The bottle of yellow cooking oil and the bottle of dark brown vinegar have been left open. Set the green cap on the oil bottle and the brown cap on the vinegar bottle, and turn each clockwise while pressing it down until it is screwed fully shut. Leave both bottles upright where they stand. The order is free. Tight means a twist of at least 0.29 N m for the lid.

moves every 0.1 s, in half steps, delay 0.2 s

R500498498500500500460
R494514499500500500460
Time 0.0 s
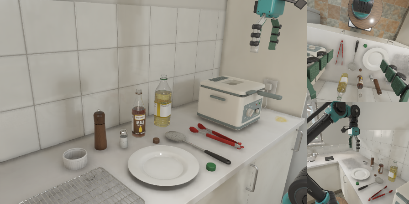C520 R587524450500600500425500434116

R486536497500502500460
R478564497
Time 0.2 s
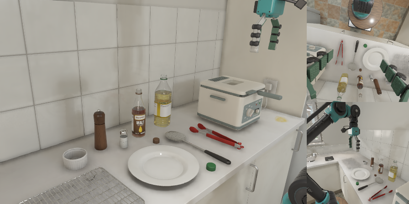C520 R587525450500600500425500434116

R469588499500504500500
R464602497500506500460
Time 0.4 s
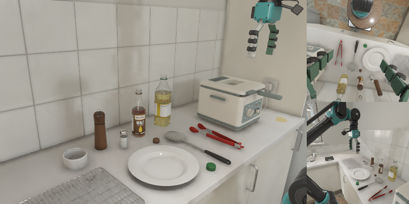C520 R584532450500600500425500434109

R462608497500504502460
R462610497500504502471
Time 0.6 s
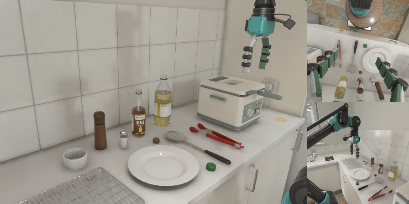C520 R580544450501600500423501436083

R460610496500506502500
R460610496
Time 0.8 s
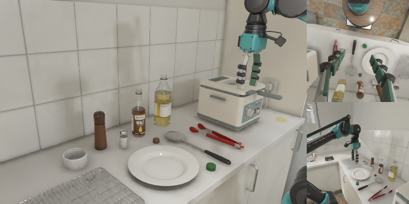C520 R576557449500600500422500437055

R459610498500504500500
R461610499500506500500
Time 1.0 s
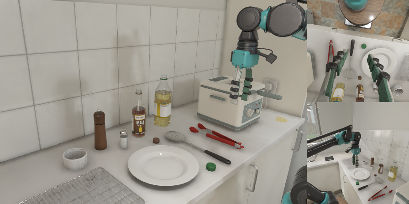C520 R571570449500600500421500439054

R462610497500506502500
R463610499500504502500
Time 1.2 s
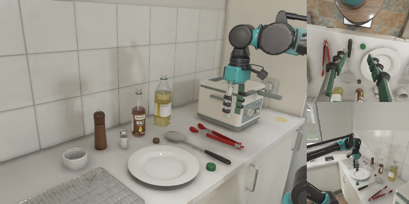C520 R567583449501600500420501441054

R465612502500502502500
R468606503500504502500
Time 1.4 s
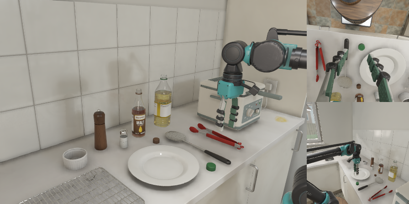C520 R563596449501600500419500442054

R475594502
R483576504500502500500
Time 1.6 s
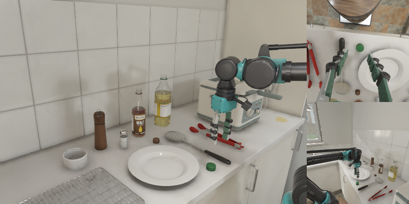C520 R559608449500600500418500443054

R488556505
R493532502
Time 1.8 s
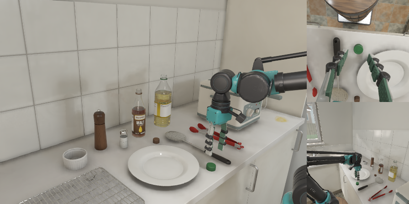C520 R557618450500600500417500444054

R498510500
hold
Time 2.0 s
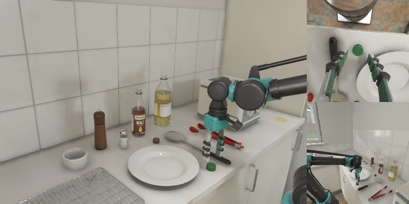C520 R556622450500600500417500444054

hold
hold
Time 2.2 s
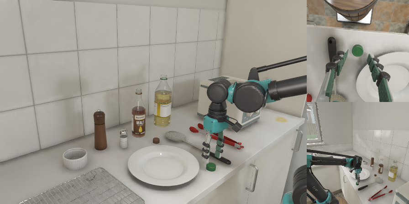C520 R556622450500600500417500444054

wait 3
R502506500
R502516500
R500524500
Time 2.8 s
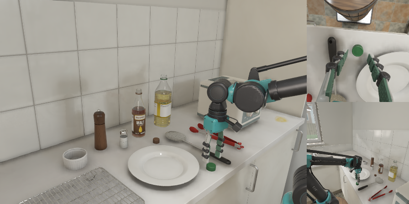C520 R556622450500600500417500444054

R500528498
R500526498
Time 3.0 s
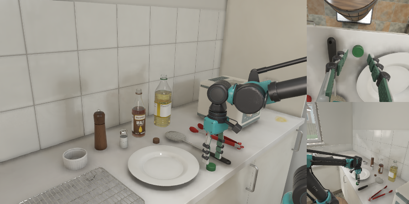C520 R556625450500600500417500444054

R500522500
R500516500
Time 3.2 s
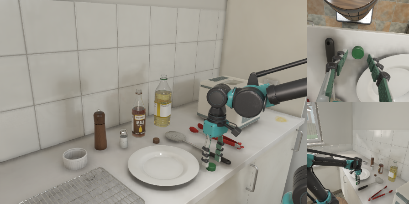C520 R556628450500600500417500444054

R500508498
R500502498
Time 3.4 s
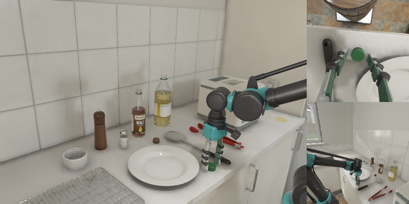C520 R556631450500600500417500444054

hold
R502498500500500500460
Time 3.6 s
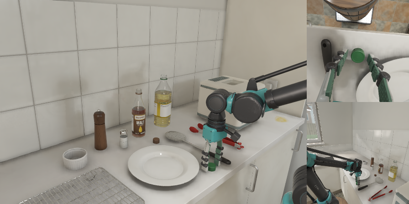C520 R556631450500600500417500444054

R502498500500500500460
R500498498500500500460
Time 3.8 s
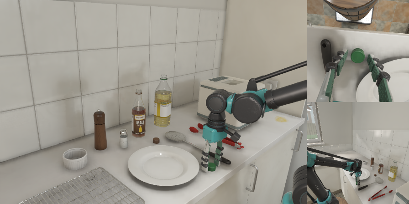C520 R556632450500600500417500444054

hold
hold
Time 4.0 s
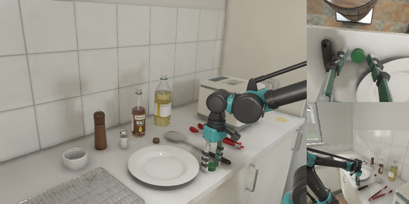C520 R556632450500600500417500444054

R500498500500500500460
R500498500500500500460
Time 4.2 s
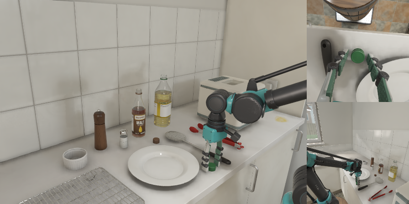C520 R556632450500600500417500444040

hold
hold
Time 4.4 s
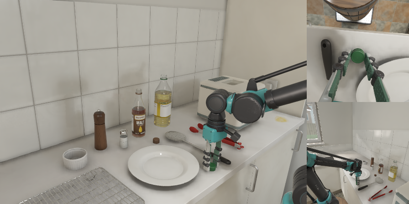C520 R556632450500600500417500444035

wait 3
R500474498500490500500
R500444500500476500500
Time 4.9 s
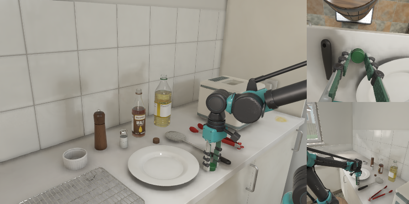C520 R556632450500600500417500444035

R497418512500462500500
R490402524502448500500
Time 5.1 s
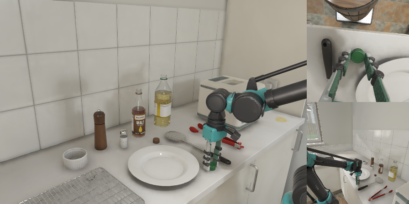C520 R556628450500600500421500439035

R481400545502434500500
R472404563500426500500
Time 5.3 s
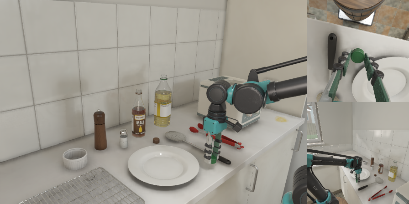C520 R555618452500600500432500427035

R467412578500424500500
R465422586502424500500
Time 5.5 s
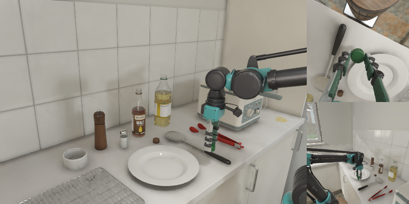C520 R553607458500600500454500411035

R463428592502424500500
R461430593502424500500
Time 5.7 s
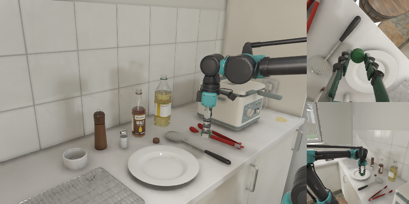C520 R549598467500600499481499402035

R461432593502422500500
R461432595502422500500
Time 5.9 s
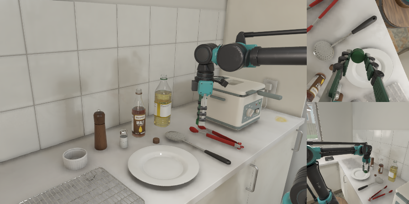C520 R545590477500600499511499401035

R461432595502424500500
R461434595504424501500
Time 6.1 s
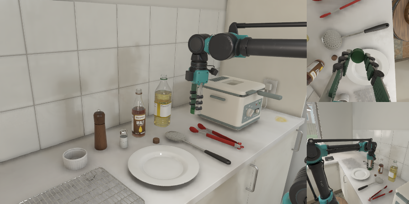C520 R540583487500600499540499408035

R459434595504424501500
R461436595502424500500
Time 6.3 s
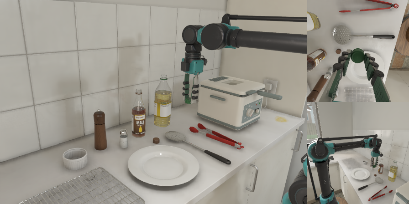C520 R536575498500600499564499423035

R460442597502426500500
R457450603502432500500
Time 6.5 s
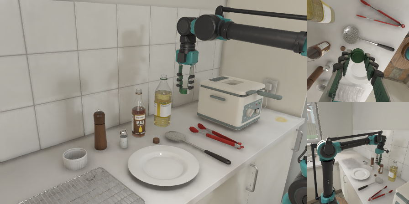C520 R531568509500600499584499445035

R454462606502438500500
R455476609502444500500
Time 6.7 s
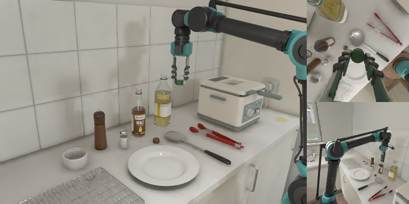C520 R526562520500600499595499470035

R459490601501456502500
R462502588501466502500
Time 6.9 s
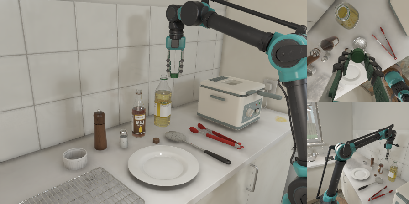C520 R521559531501600499600499493035

R471508569502478500500
R480508549502488500500
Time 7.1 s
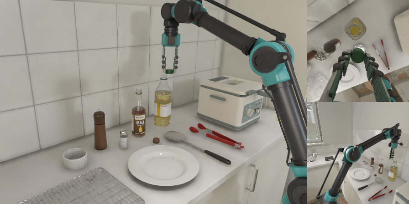C520 R517558542500600499600500508035

R490504524502494500500
R497500505
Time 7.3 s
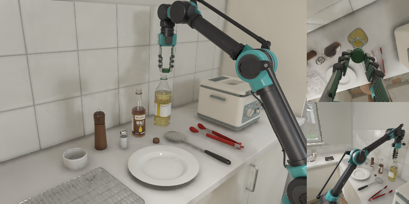C520 R514559549500600499599500515035

hold
hold
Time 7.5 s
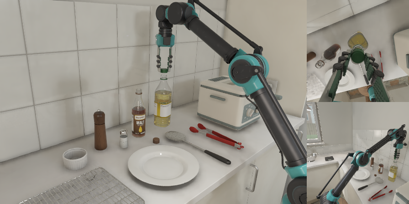C520 R513560551500600500599500517035

hold
hold
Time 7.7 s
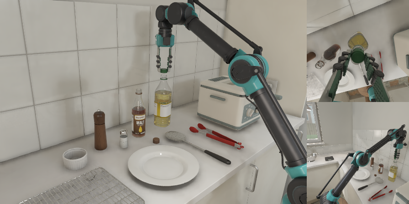C520 R513560551500600500599500517035

hold
R501496496
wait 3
R503498497
R505504497
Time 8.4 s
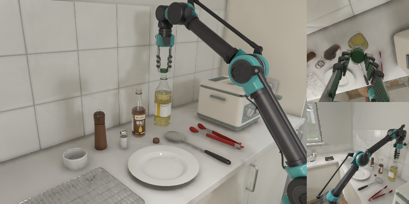C520 R513560551500600500599500517035

R505506497
R503504497
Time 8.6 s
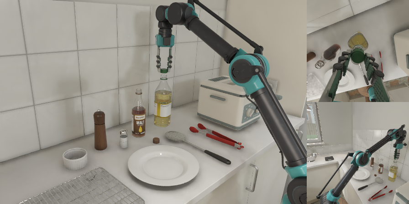C520 R513561551500600500599500517035

R500504498
R500506498
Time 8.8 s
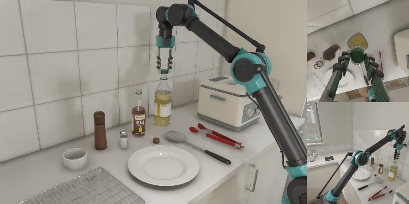C520 R513562551500600500599500517035

R500506498
R500506498
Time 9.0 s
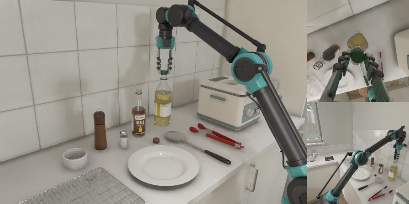C520 R513563551500600500599500517035

R501508496
R501508496
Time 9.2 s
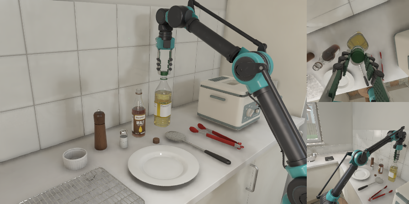C520 R513564551500600500599500517035

R500506498
R500506498
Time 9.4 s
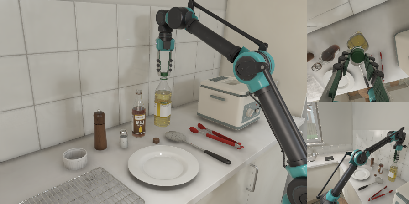C520 R513565551500600500599500517035

R500506498
hold
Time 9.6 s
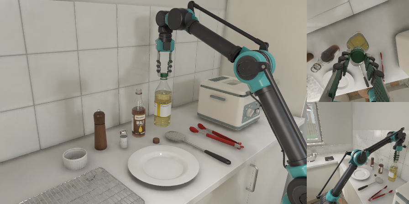C520 R513566551500600500599500517035

hold
R500504500500516500500
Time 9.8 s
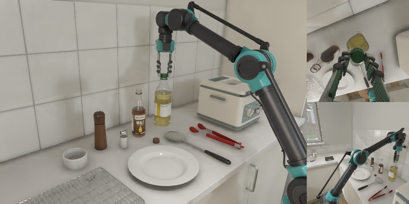C520 R513566551500600500599500517035

R500504500500538500500
R500506500500566500500
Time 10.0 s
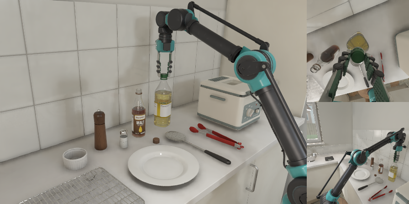C520 R513566551500600500599500512035

R500506498500592500500
R500506498500604500500
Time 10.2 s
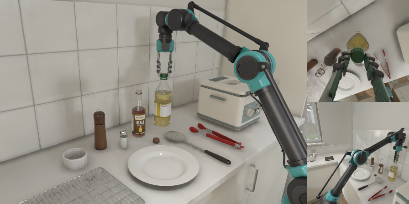C520 R513566551500600500599500488035

R500506500500606500500
R498506500500606500500
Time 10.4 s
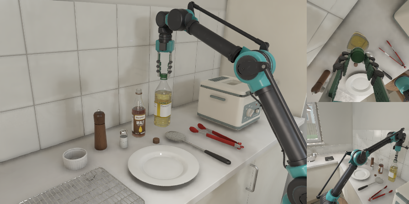C520 R513566551500600500587500451035

R499506498500606500500
R500506498500606500500
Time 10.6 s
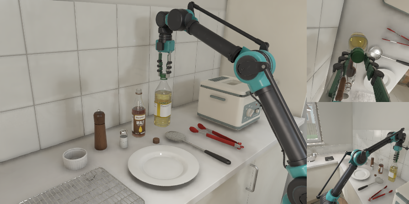C520 R513567551500600500561500420035

R500506500500606500500
R500506500500606500500
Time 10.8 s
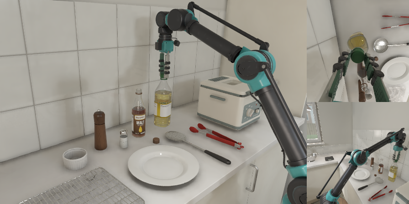C520 R513567551500600500524500403035

R498506500500608500500
R498506500500608500500
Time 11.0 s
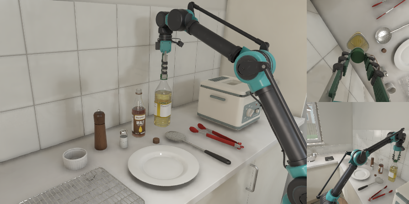C520 R513567551500600500484500401035

R500506500500606500500
R500506500502606500500
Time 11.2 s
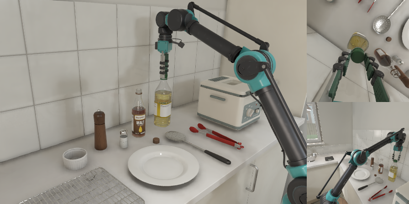C520 R513567551500600500446500416035

R500506500500606500500
R500506500500606500500
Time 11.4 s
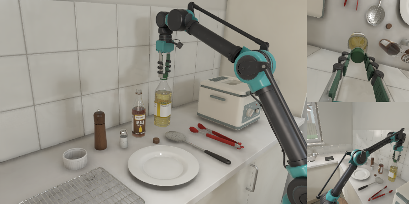C520 R513567551500600500417500444035

R500506500500606500500
R500506500500606500500
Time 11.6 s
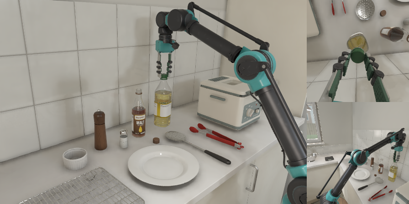C520 R513567551500600500402500481035

R500506500500602500500
R500506500500584500500
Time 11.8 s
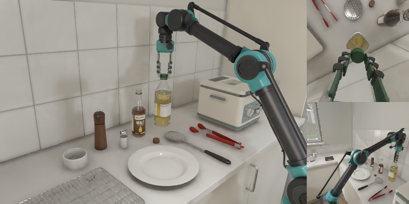C520 R513567551500600500402500521035

R500504500500560500500
R500500498500532500500
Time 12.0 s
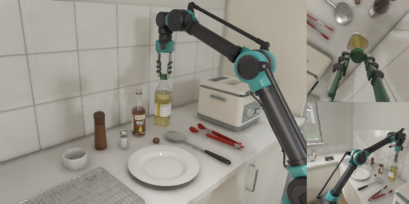C520 R513567551500600500414500552035

R501496496500512500513
hold
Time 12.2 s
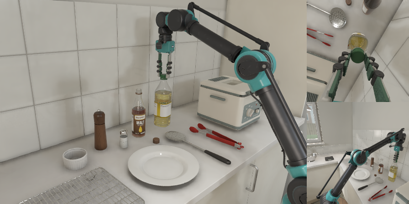C520 R513567551500600500422500563035

hold
hold
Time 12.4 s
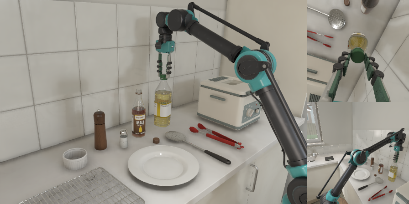C520 R513567551500600500423500564035

R502496499
hold
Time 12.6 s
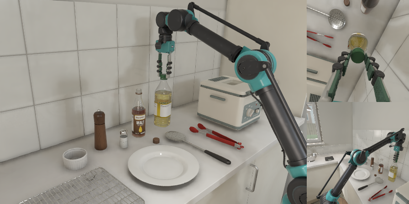C520 R513567551500600500423500564046

R500494498
R500484498
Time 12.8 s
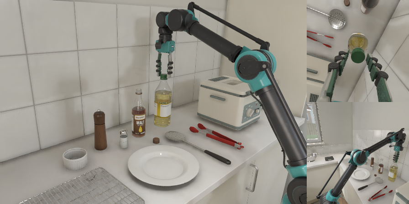C520 R513567551500600500423500564048

R500474498
R501474496
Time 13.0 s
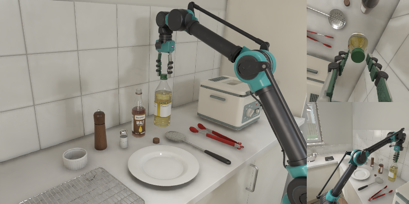C520 R513566551500600500423500564048

R501480496502500500478
R502488499
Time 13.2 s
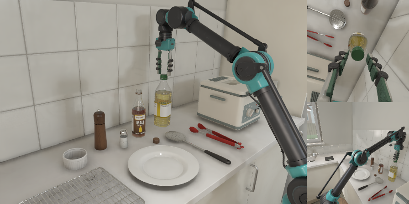C520 R513563551500600500423500564048

R502494499500500500500
hold
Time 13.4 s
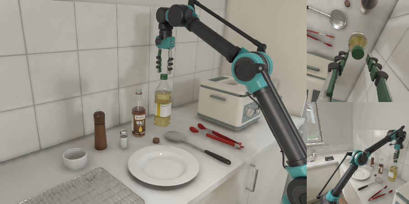C520 R513562551500600500423500564048

hold
hold
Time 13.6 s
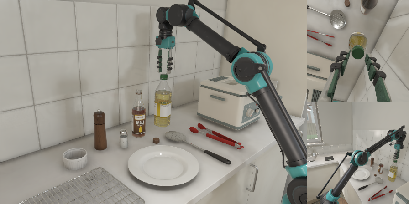C520 R513562551500600500423500564030

hold
hold
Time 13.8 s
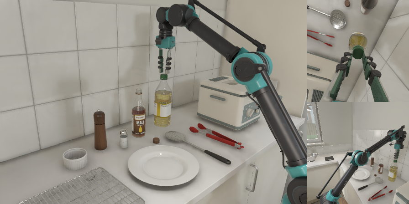C520 R513562551500600500423500564026

R500504498
R498512500
R498516501500506500500
R498516501500514500500
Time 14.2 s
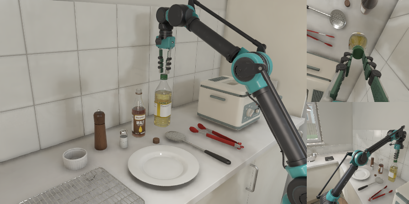C520 R513563551500600500423500564026

R497524503500526500500
R495530505500538500500
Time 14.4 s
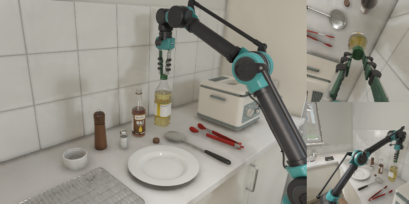C520 R513563551500600500425500566027

R494534507500546500497
R494538507500550500505
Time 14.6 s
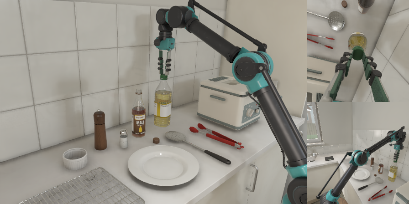C520 R513564551500600500433500574029

R494538507500554500500
R494538507500556500500
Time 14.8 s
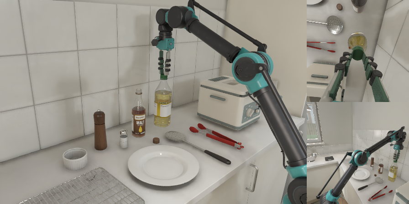C520 R513564551500600500448500585030

R494538507500554500500
R494538507500548500500
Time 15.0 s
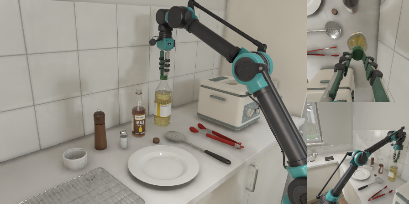C520 R513564551500600500466500594029

R494538507502542500500
R494538507502538500500
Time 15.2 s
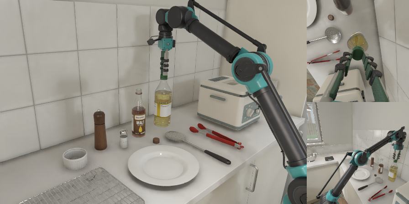C520 R513564551500600500483500599029

R494538509500536500500
R494538509500532500500
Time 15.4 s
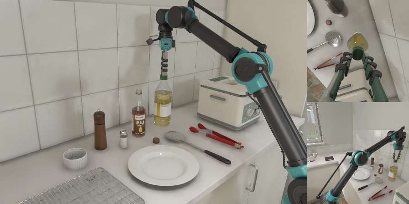C520 R513564551500600500497500600028

R494538507500520500500
hold
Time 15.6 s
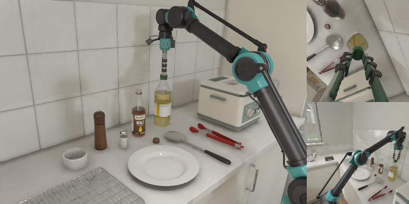C520 R513564551500600500509500600028

hold
R497526505
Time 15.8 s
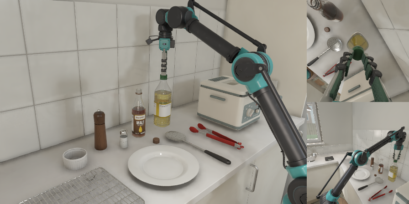C520 R513564551500600500513500599028

R498514501500502500500
R500504500502500500508
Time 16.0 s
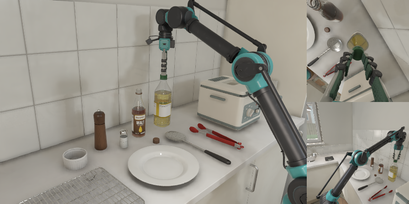C520 R513564551500600500513500599028

R501494496502500500523
R501486496
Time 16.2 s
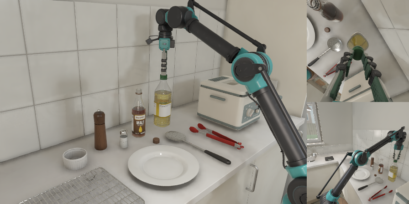C520 R513564551500600500513500599025

R501482496500496500500
R500478498500478500500
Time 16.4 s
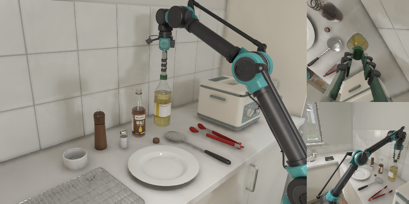C520 R513563551500600500513500599025

R501472494500460500500
R503474472500464500500
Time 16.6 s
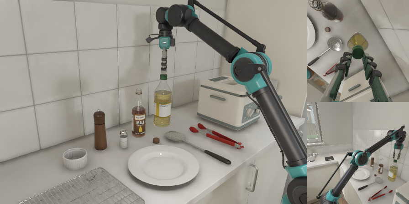C520 R513561551500600500509500600039

R503482443500472500500
R503492412500462500500
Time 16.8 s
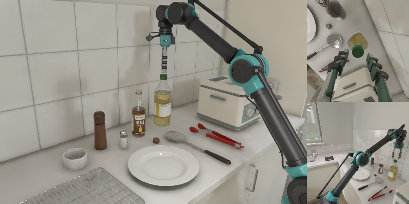C520 R513558550500600500493500600049

R499506393500444500500
R493536393500426500500
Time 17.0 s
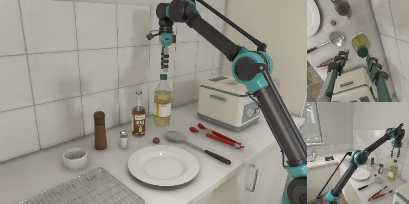C520 R513557543500600500482500598049

R488566405500412500500
R484584420500406500500
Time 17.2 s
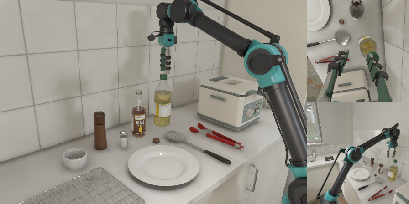C520 R513560530500600500458500591049

R481594432498404500500
R479602441498404500500
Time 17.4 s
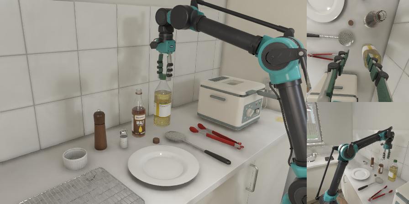C520 R511569520500600501429499570049

R480606446498406500500
R481610450498410500500
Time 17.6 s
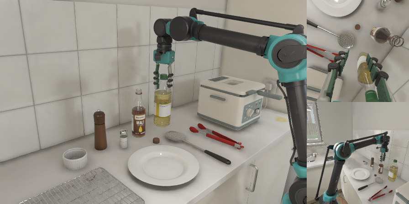C520 R509580514500600501408500540049

R482610455498418500500
R488604466500434500500
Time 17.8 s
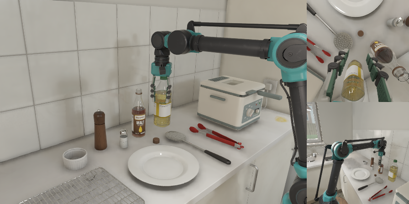C520 R507593508500600500400500505049

R493596478500448500500
R497576487498466500500
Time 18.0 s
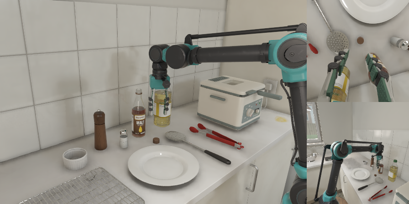C520 R505606503500600500403500475049

R499552496498482500500
R500524498
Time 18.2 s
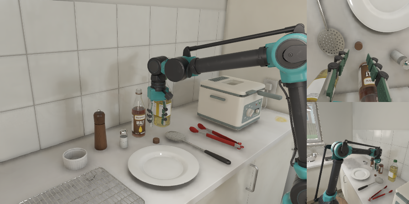C520 R504616501500600500409500458049

R502504499
R502498499500500500500
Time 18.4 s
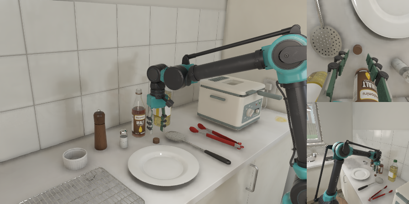C520 R504621501500600500411500454049

hold
hold
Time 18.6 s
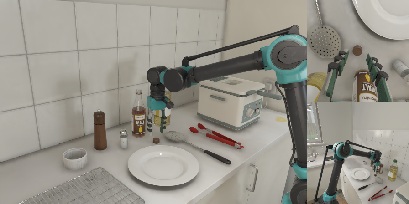C520 R504622501500600500411500454049

R500506500
R502516500
R502524500
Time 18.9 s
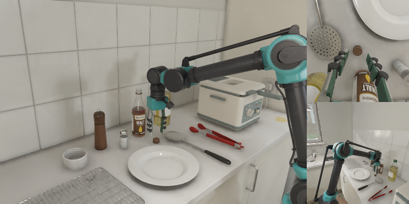C520 R504622501500600500411500454049

R502528500
R500526500
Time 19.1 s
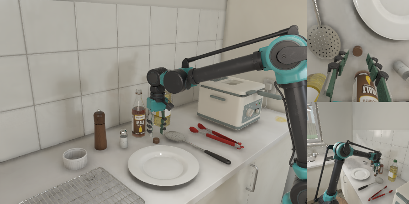C520 R504624501500600500411500454049

R500522500
R502514499
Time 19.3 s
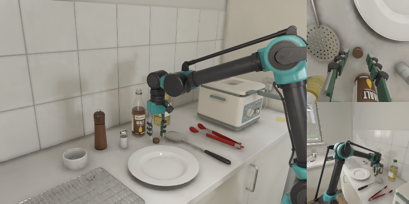C520 R504628501500600500411500454049

R502508499
hold
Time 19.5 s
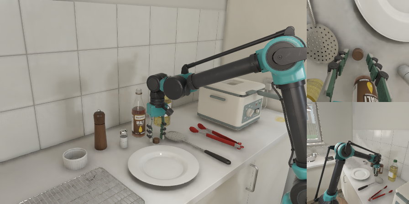C520 R504631501500600500411500454049

hold
R500496500500500500460
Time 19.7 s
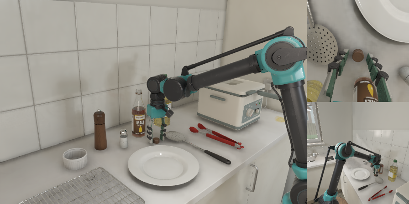C520 R504632501500600500411500454049

R500498500500500500460
R502498499500500500460
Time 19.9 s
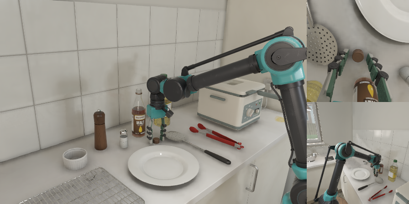C520 R504631501500600500411500454049

hold
R500496498500500500460
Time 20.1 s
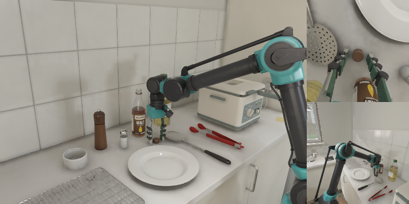C520 R504632501500600500411500454048

R500496500500500500462
hold
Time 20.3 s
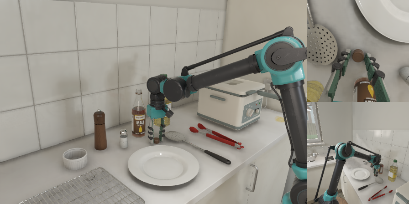C520 R504631501500600500411500454030

R502498499
hold
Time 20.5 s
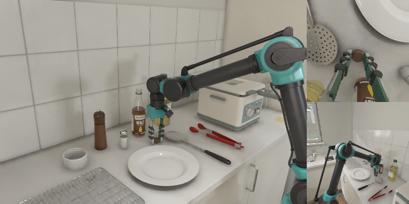C520 R504631501500600500411500454030

hold
hold
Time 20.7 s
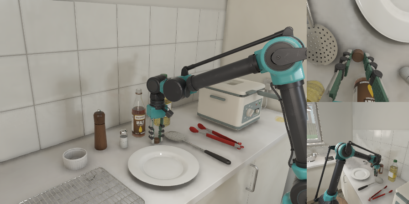C520 R504631501500600500411500454030

R503472497502488500500
R507442496502472500500
R508414494500450500500
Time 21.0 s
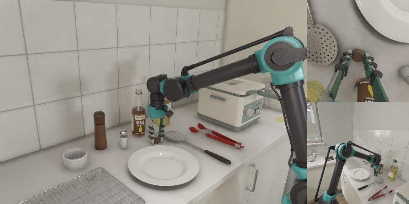C520 R504631501500600500412500453030

R505396497500430500500
R500396502500418500500
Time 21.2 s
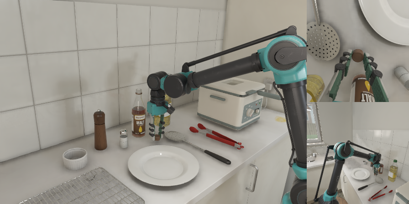C520 R505623501500600500420500440030

R495406505500410500500
R492414508500406500500
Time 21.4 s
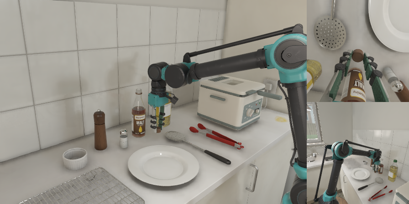C520 R505611501500600500440500420030

R489420510500404500500
R487426511500404500500
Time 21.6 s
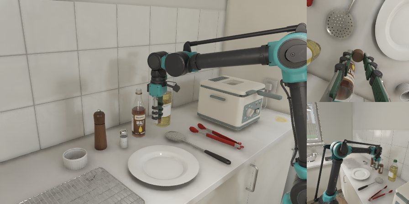C520 R504601501500600500472500404030

R485430513500406502500
R485432513500406502500
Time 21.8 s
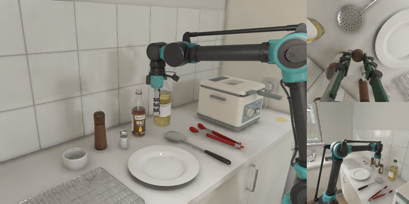C520 R503593503501600500509500400030

R484434515502406500500
R481438518502406500500
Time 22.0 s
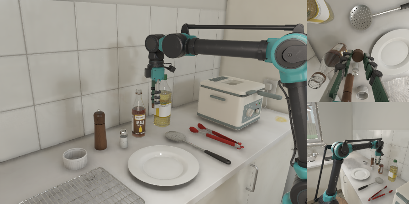C520 R501585504500600499543499410030

R477442519500404500500
R472448522500404500500
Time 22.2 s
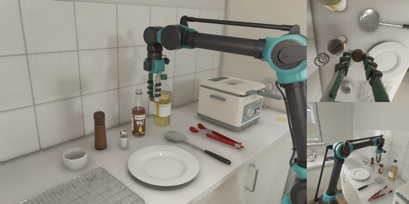C520 R499578506500600500573500431030

R467454525501406502500
R460470531501414502500
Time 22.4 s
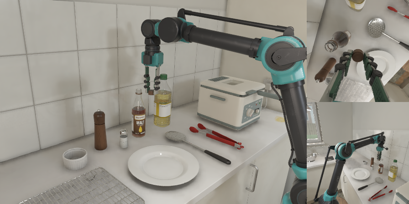C520 R496572508501600500593499462030

R454488538500426500500
R457508535500448500500
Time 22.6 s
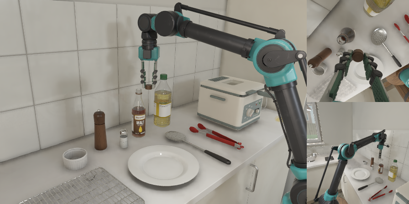C520 R492568511500600500600500496030

R464518528500470500500
R480512516
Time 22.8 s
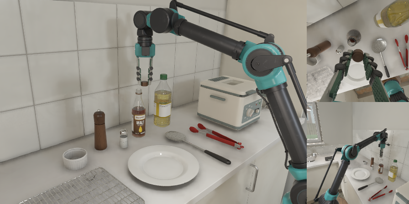C520 R487567516501600500598499522030

R495502503501496502500
hold
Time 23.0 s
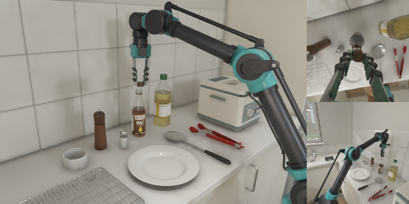C520 R483570518501600500595499530030

R502496499500500500500
hold
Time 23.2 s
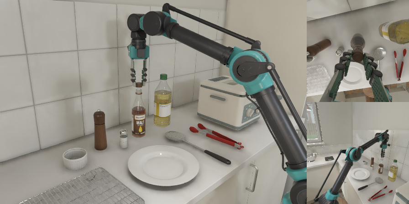C520 R483570518500600500595500531030

hold
hold
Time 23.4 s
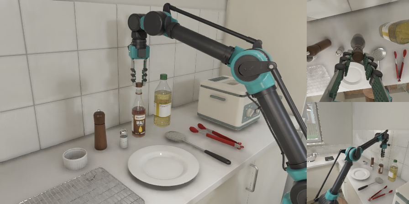C520 R483570519500600500595500531030

hold
hold
R502496500
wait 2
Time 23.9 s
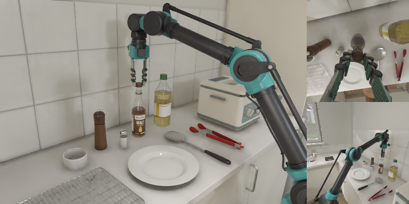C520 R483570519500600500595500531030

hold
R502500499
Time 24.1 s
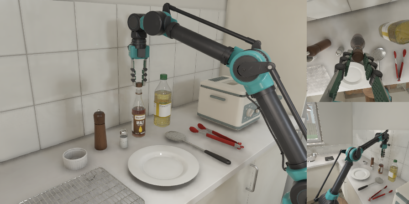C520 R483570519500600500595500531030

R503504497
R503506497
R502506499
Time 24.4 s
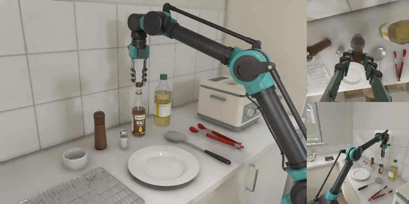C520 R483570519500600500595500531030

R502506499
R502506499
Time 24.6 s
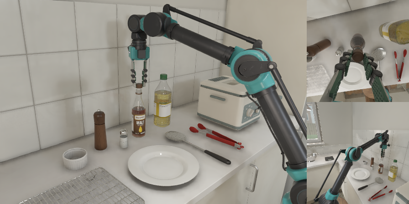C520 R483571519500600500595500531030

R502506499
R502506499
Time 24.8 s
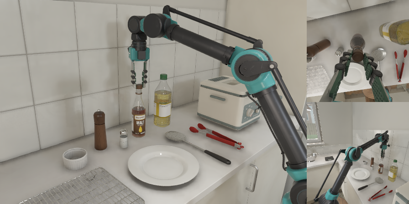C520 R483573519500600500595500531030

R500506498
R500508498
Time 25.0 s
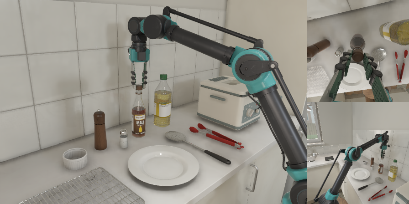C520 R483574519500600500595500531030

R502508499
R502508500
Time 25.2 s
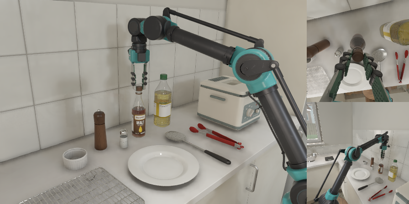C520 R483575519500600500595500531030

R500504500
hold
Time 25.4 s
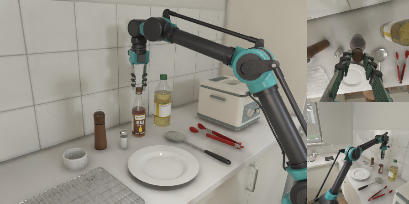C520 R483576519500600500595500531030

hold
R500504500500518500500
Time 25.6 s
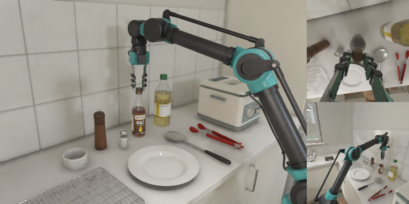C520 R483576519500600500595500531030

R500506500500538500500
R500506500500566500500
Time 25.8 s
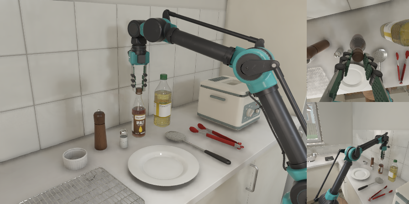C520 R483576519500600500596500529030

R500506500500592500500
R500506500500604500500
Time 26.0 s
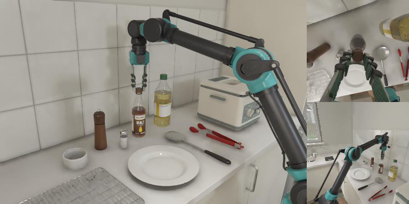C520 R483576519500600500599500511030

R500506500500606500500
R500506500500606500500
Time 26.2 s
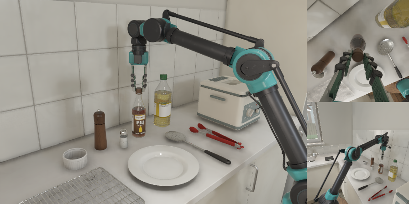C520 R483576519500600500596500473030

R500506500500608500500
R498506500502608500500
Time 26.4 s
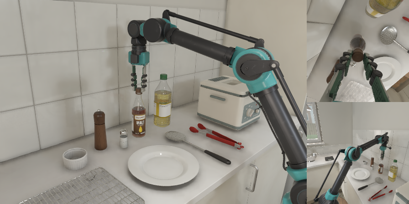C520 R483576519500600500578500437030

R498506500502606500500
R498506500500606500500
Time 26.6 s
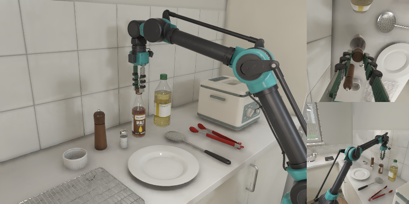C520 R483576519500600500546500411030

R500506502500606502500
R500506502502606500500
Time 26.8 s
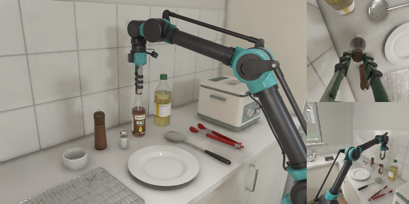C520 R483576519500600500508500400030

R500506500502606500500
R500506500500606500500
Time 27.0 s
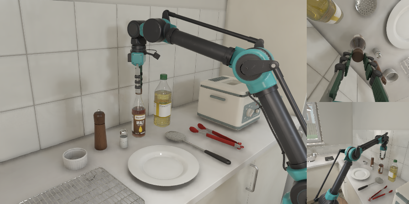C520 R483577519500600500468500405030

R500506502500606500500
R500506502502606500500
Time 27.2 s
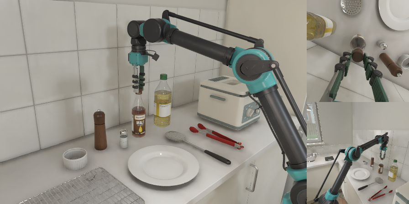C520 R483577519500600500433500426030

R500506500502606500500
R500506500502606500500
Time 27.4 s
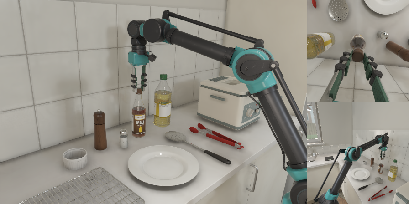C520 R483577519501600500409500458030

R500506502502604500500
R500506502501584502500
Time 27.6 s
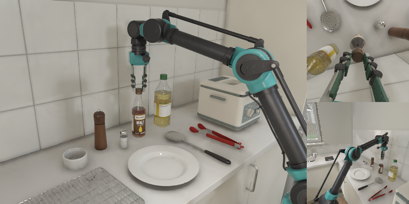C520 R483577519501600500400501497030

R500506502501560502500
R502502500502532500500
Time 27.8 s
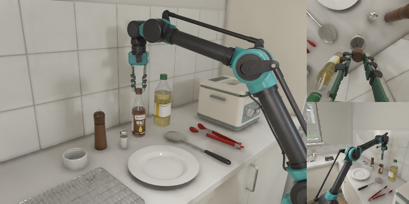C520 R483577519501600500406501534030

R502498500502510500513
R502496499
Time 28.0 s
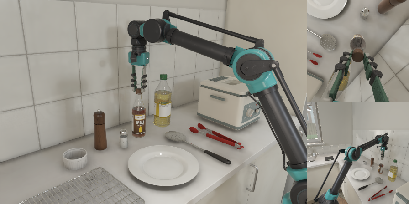C520 R483577519500600499414501550030

hold
hold
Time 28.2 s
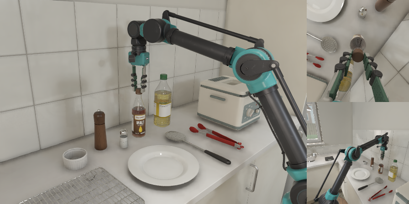C520 R483577519500600500414501552030

hold
hold
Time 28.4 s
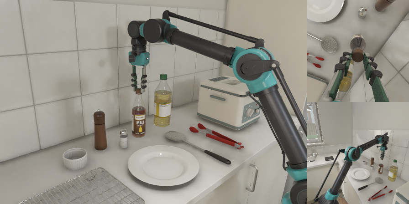C520 R483577519500600500414500552033

R500494498
R502486499
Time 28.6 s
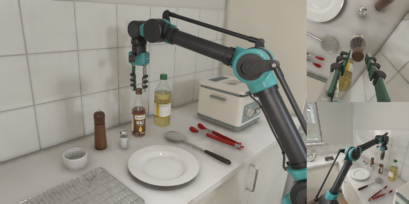C520 R483577519500600500414500552043

R502476499
R502474499
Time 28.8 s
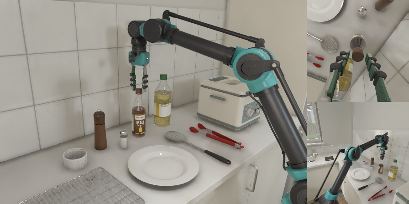C520 R483576519500600500414500552043

R500480498500500500478
R502486499
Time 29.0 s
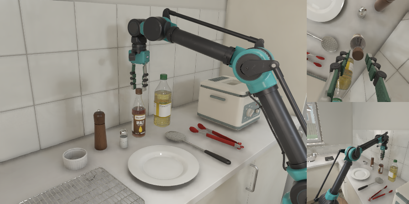C520 R483574519500600500414500552043

R502494499
hold
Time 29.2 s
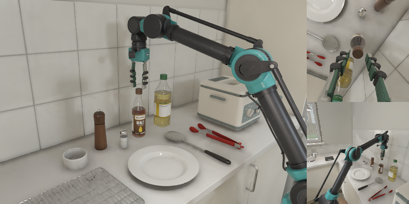C520 R483572519500600500414500552043

hold
hold
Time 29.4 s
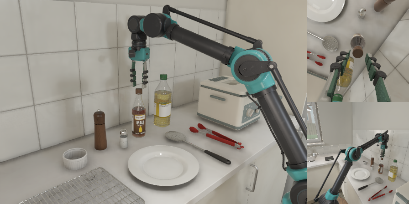C520 R483572519500600500414500552035

hold
hold
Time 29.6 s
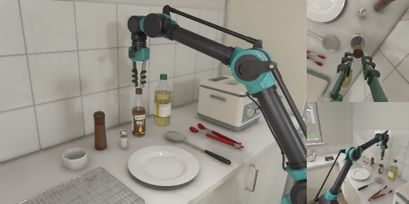C520 R483572519500600500414500552021

R500504498
R500512500500504500500
R500516502500518500500
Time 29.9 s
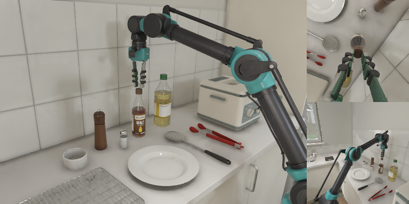C520 R483572519500600500414500552021

R500516502500532500500
R497524503500540500500
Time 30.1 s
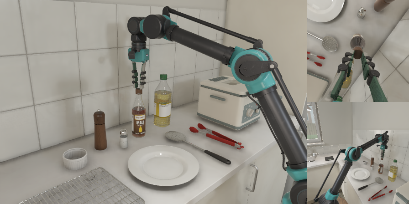C520 R483573519500600500416500554021

R495530505500540500500
R495532505500540500500
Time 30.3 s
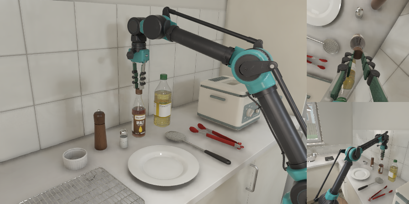C520 R483574519500600500424500565022

R495532505500542500497
R495534505501542502500
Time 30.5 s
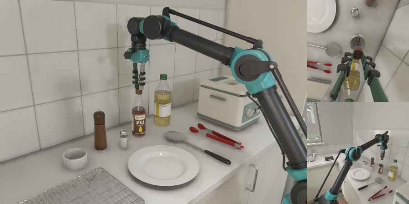C520 R483574519500600500435500576023

R495534505501540502500
R495532505502542500505
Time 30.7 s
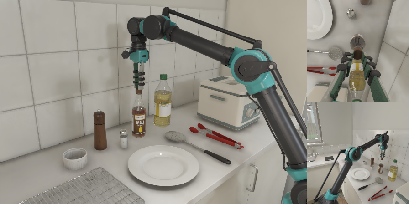C520 R483574519501600499448501585024

R495532505500542500500
R495534505500542500508
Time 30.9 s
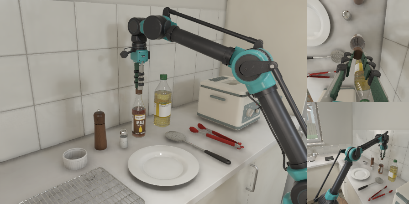C520 R483574519500600500461500592024

R493534504502540500500
R495534503502526500490
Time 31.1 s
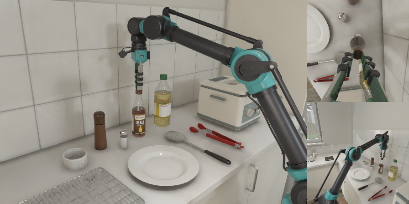C520 R483574519500600499475501597021

R495534503502512500509
hold
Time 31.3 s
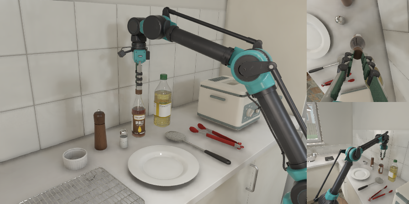C520 R483574519500600500488500599021

hold
R495534505
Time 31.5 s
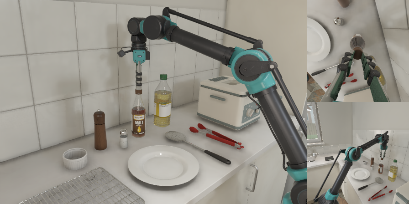C520 R483574519500600500489500599023

hold
hold
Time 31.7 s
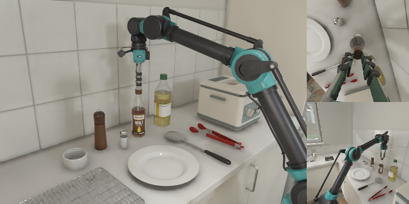C520 R483574519500600500490500599023

R497524503500502500500
R500514502
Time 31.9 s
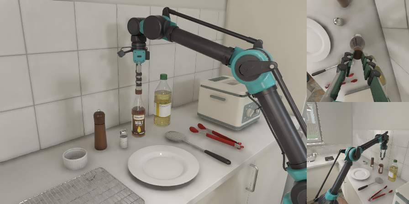C520 R483574519500600500490500599023

R500502500500500500500
R502494499502500500540
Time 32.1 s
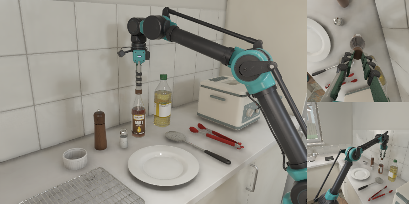C520 R483574519500600500490500599022

R502488499502500500540
R502482499500496500540
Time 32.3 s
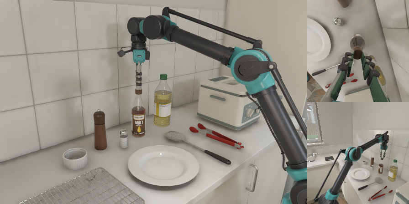C520 R483573519500600500489500599021

R500476498500478500540
R505474495500460500540
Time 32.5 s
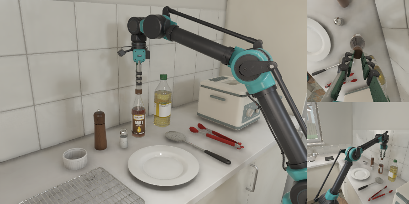C520 R483572519500600500489500599021

R518482484500456500540
R536488472500458500500
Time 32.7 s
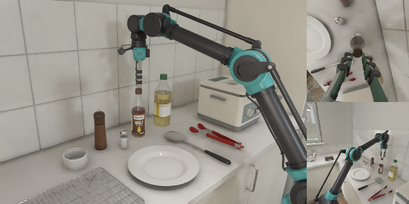C520 R483570519500600500478500597035

R555490458500446500500
R570488447500434500500
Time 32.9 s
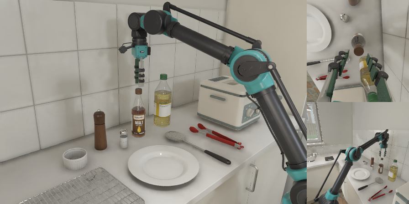C520 R486568517500600500461500592062

R575480444500426500500
R571474445500422500500
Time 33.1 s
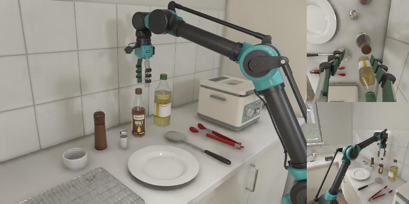C520 R492568512500600500441500581069

R561470453500428500500
R548468462498438500500
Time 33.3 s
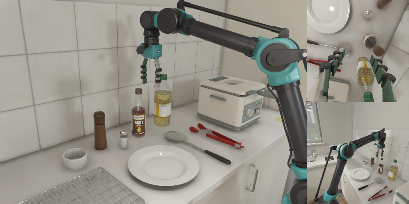C520 R500566506500600500420500560069

R536472472499452498500
R525478481500466498500
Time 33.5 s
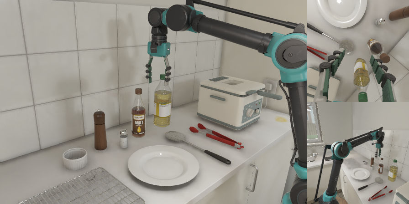C520 R507563501499600501407499537069

R513486491500482500500
hold
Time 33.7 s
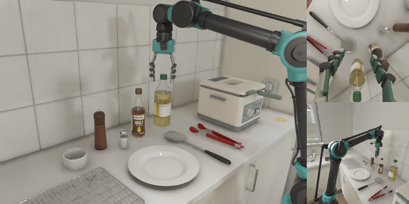C520 R510560498500600500402500521069

hold
hold
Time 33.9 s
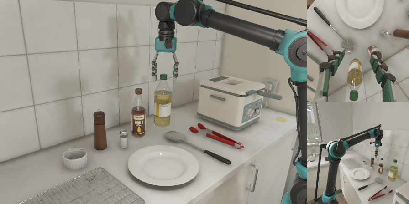C520 R511559498500600500401500516069

hold
hold
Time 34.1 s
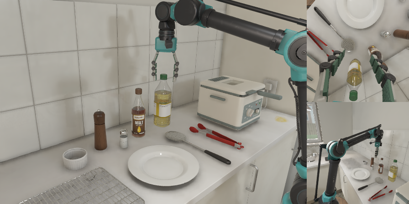C520 R511559498500600500401500516069

hold
hold
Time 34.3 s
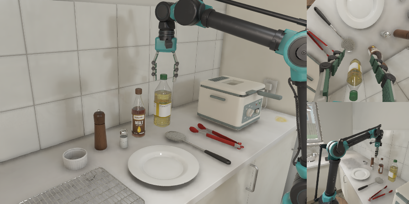C520 R511559498500600500401500516069

hold
hold
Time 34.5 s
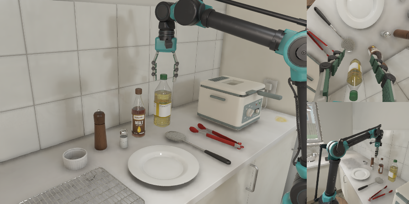C520 R511559498500600500401500516069

hold
hold
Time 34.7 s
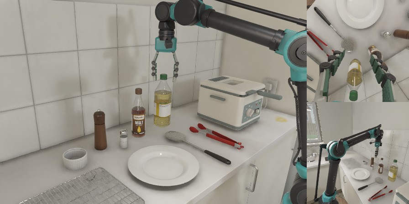C520 R511559498500600500401500516069

done
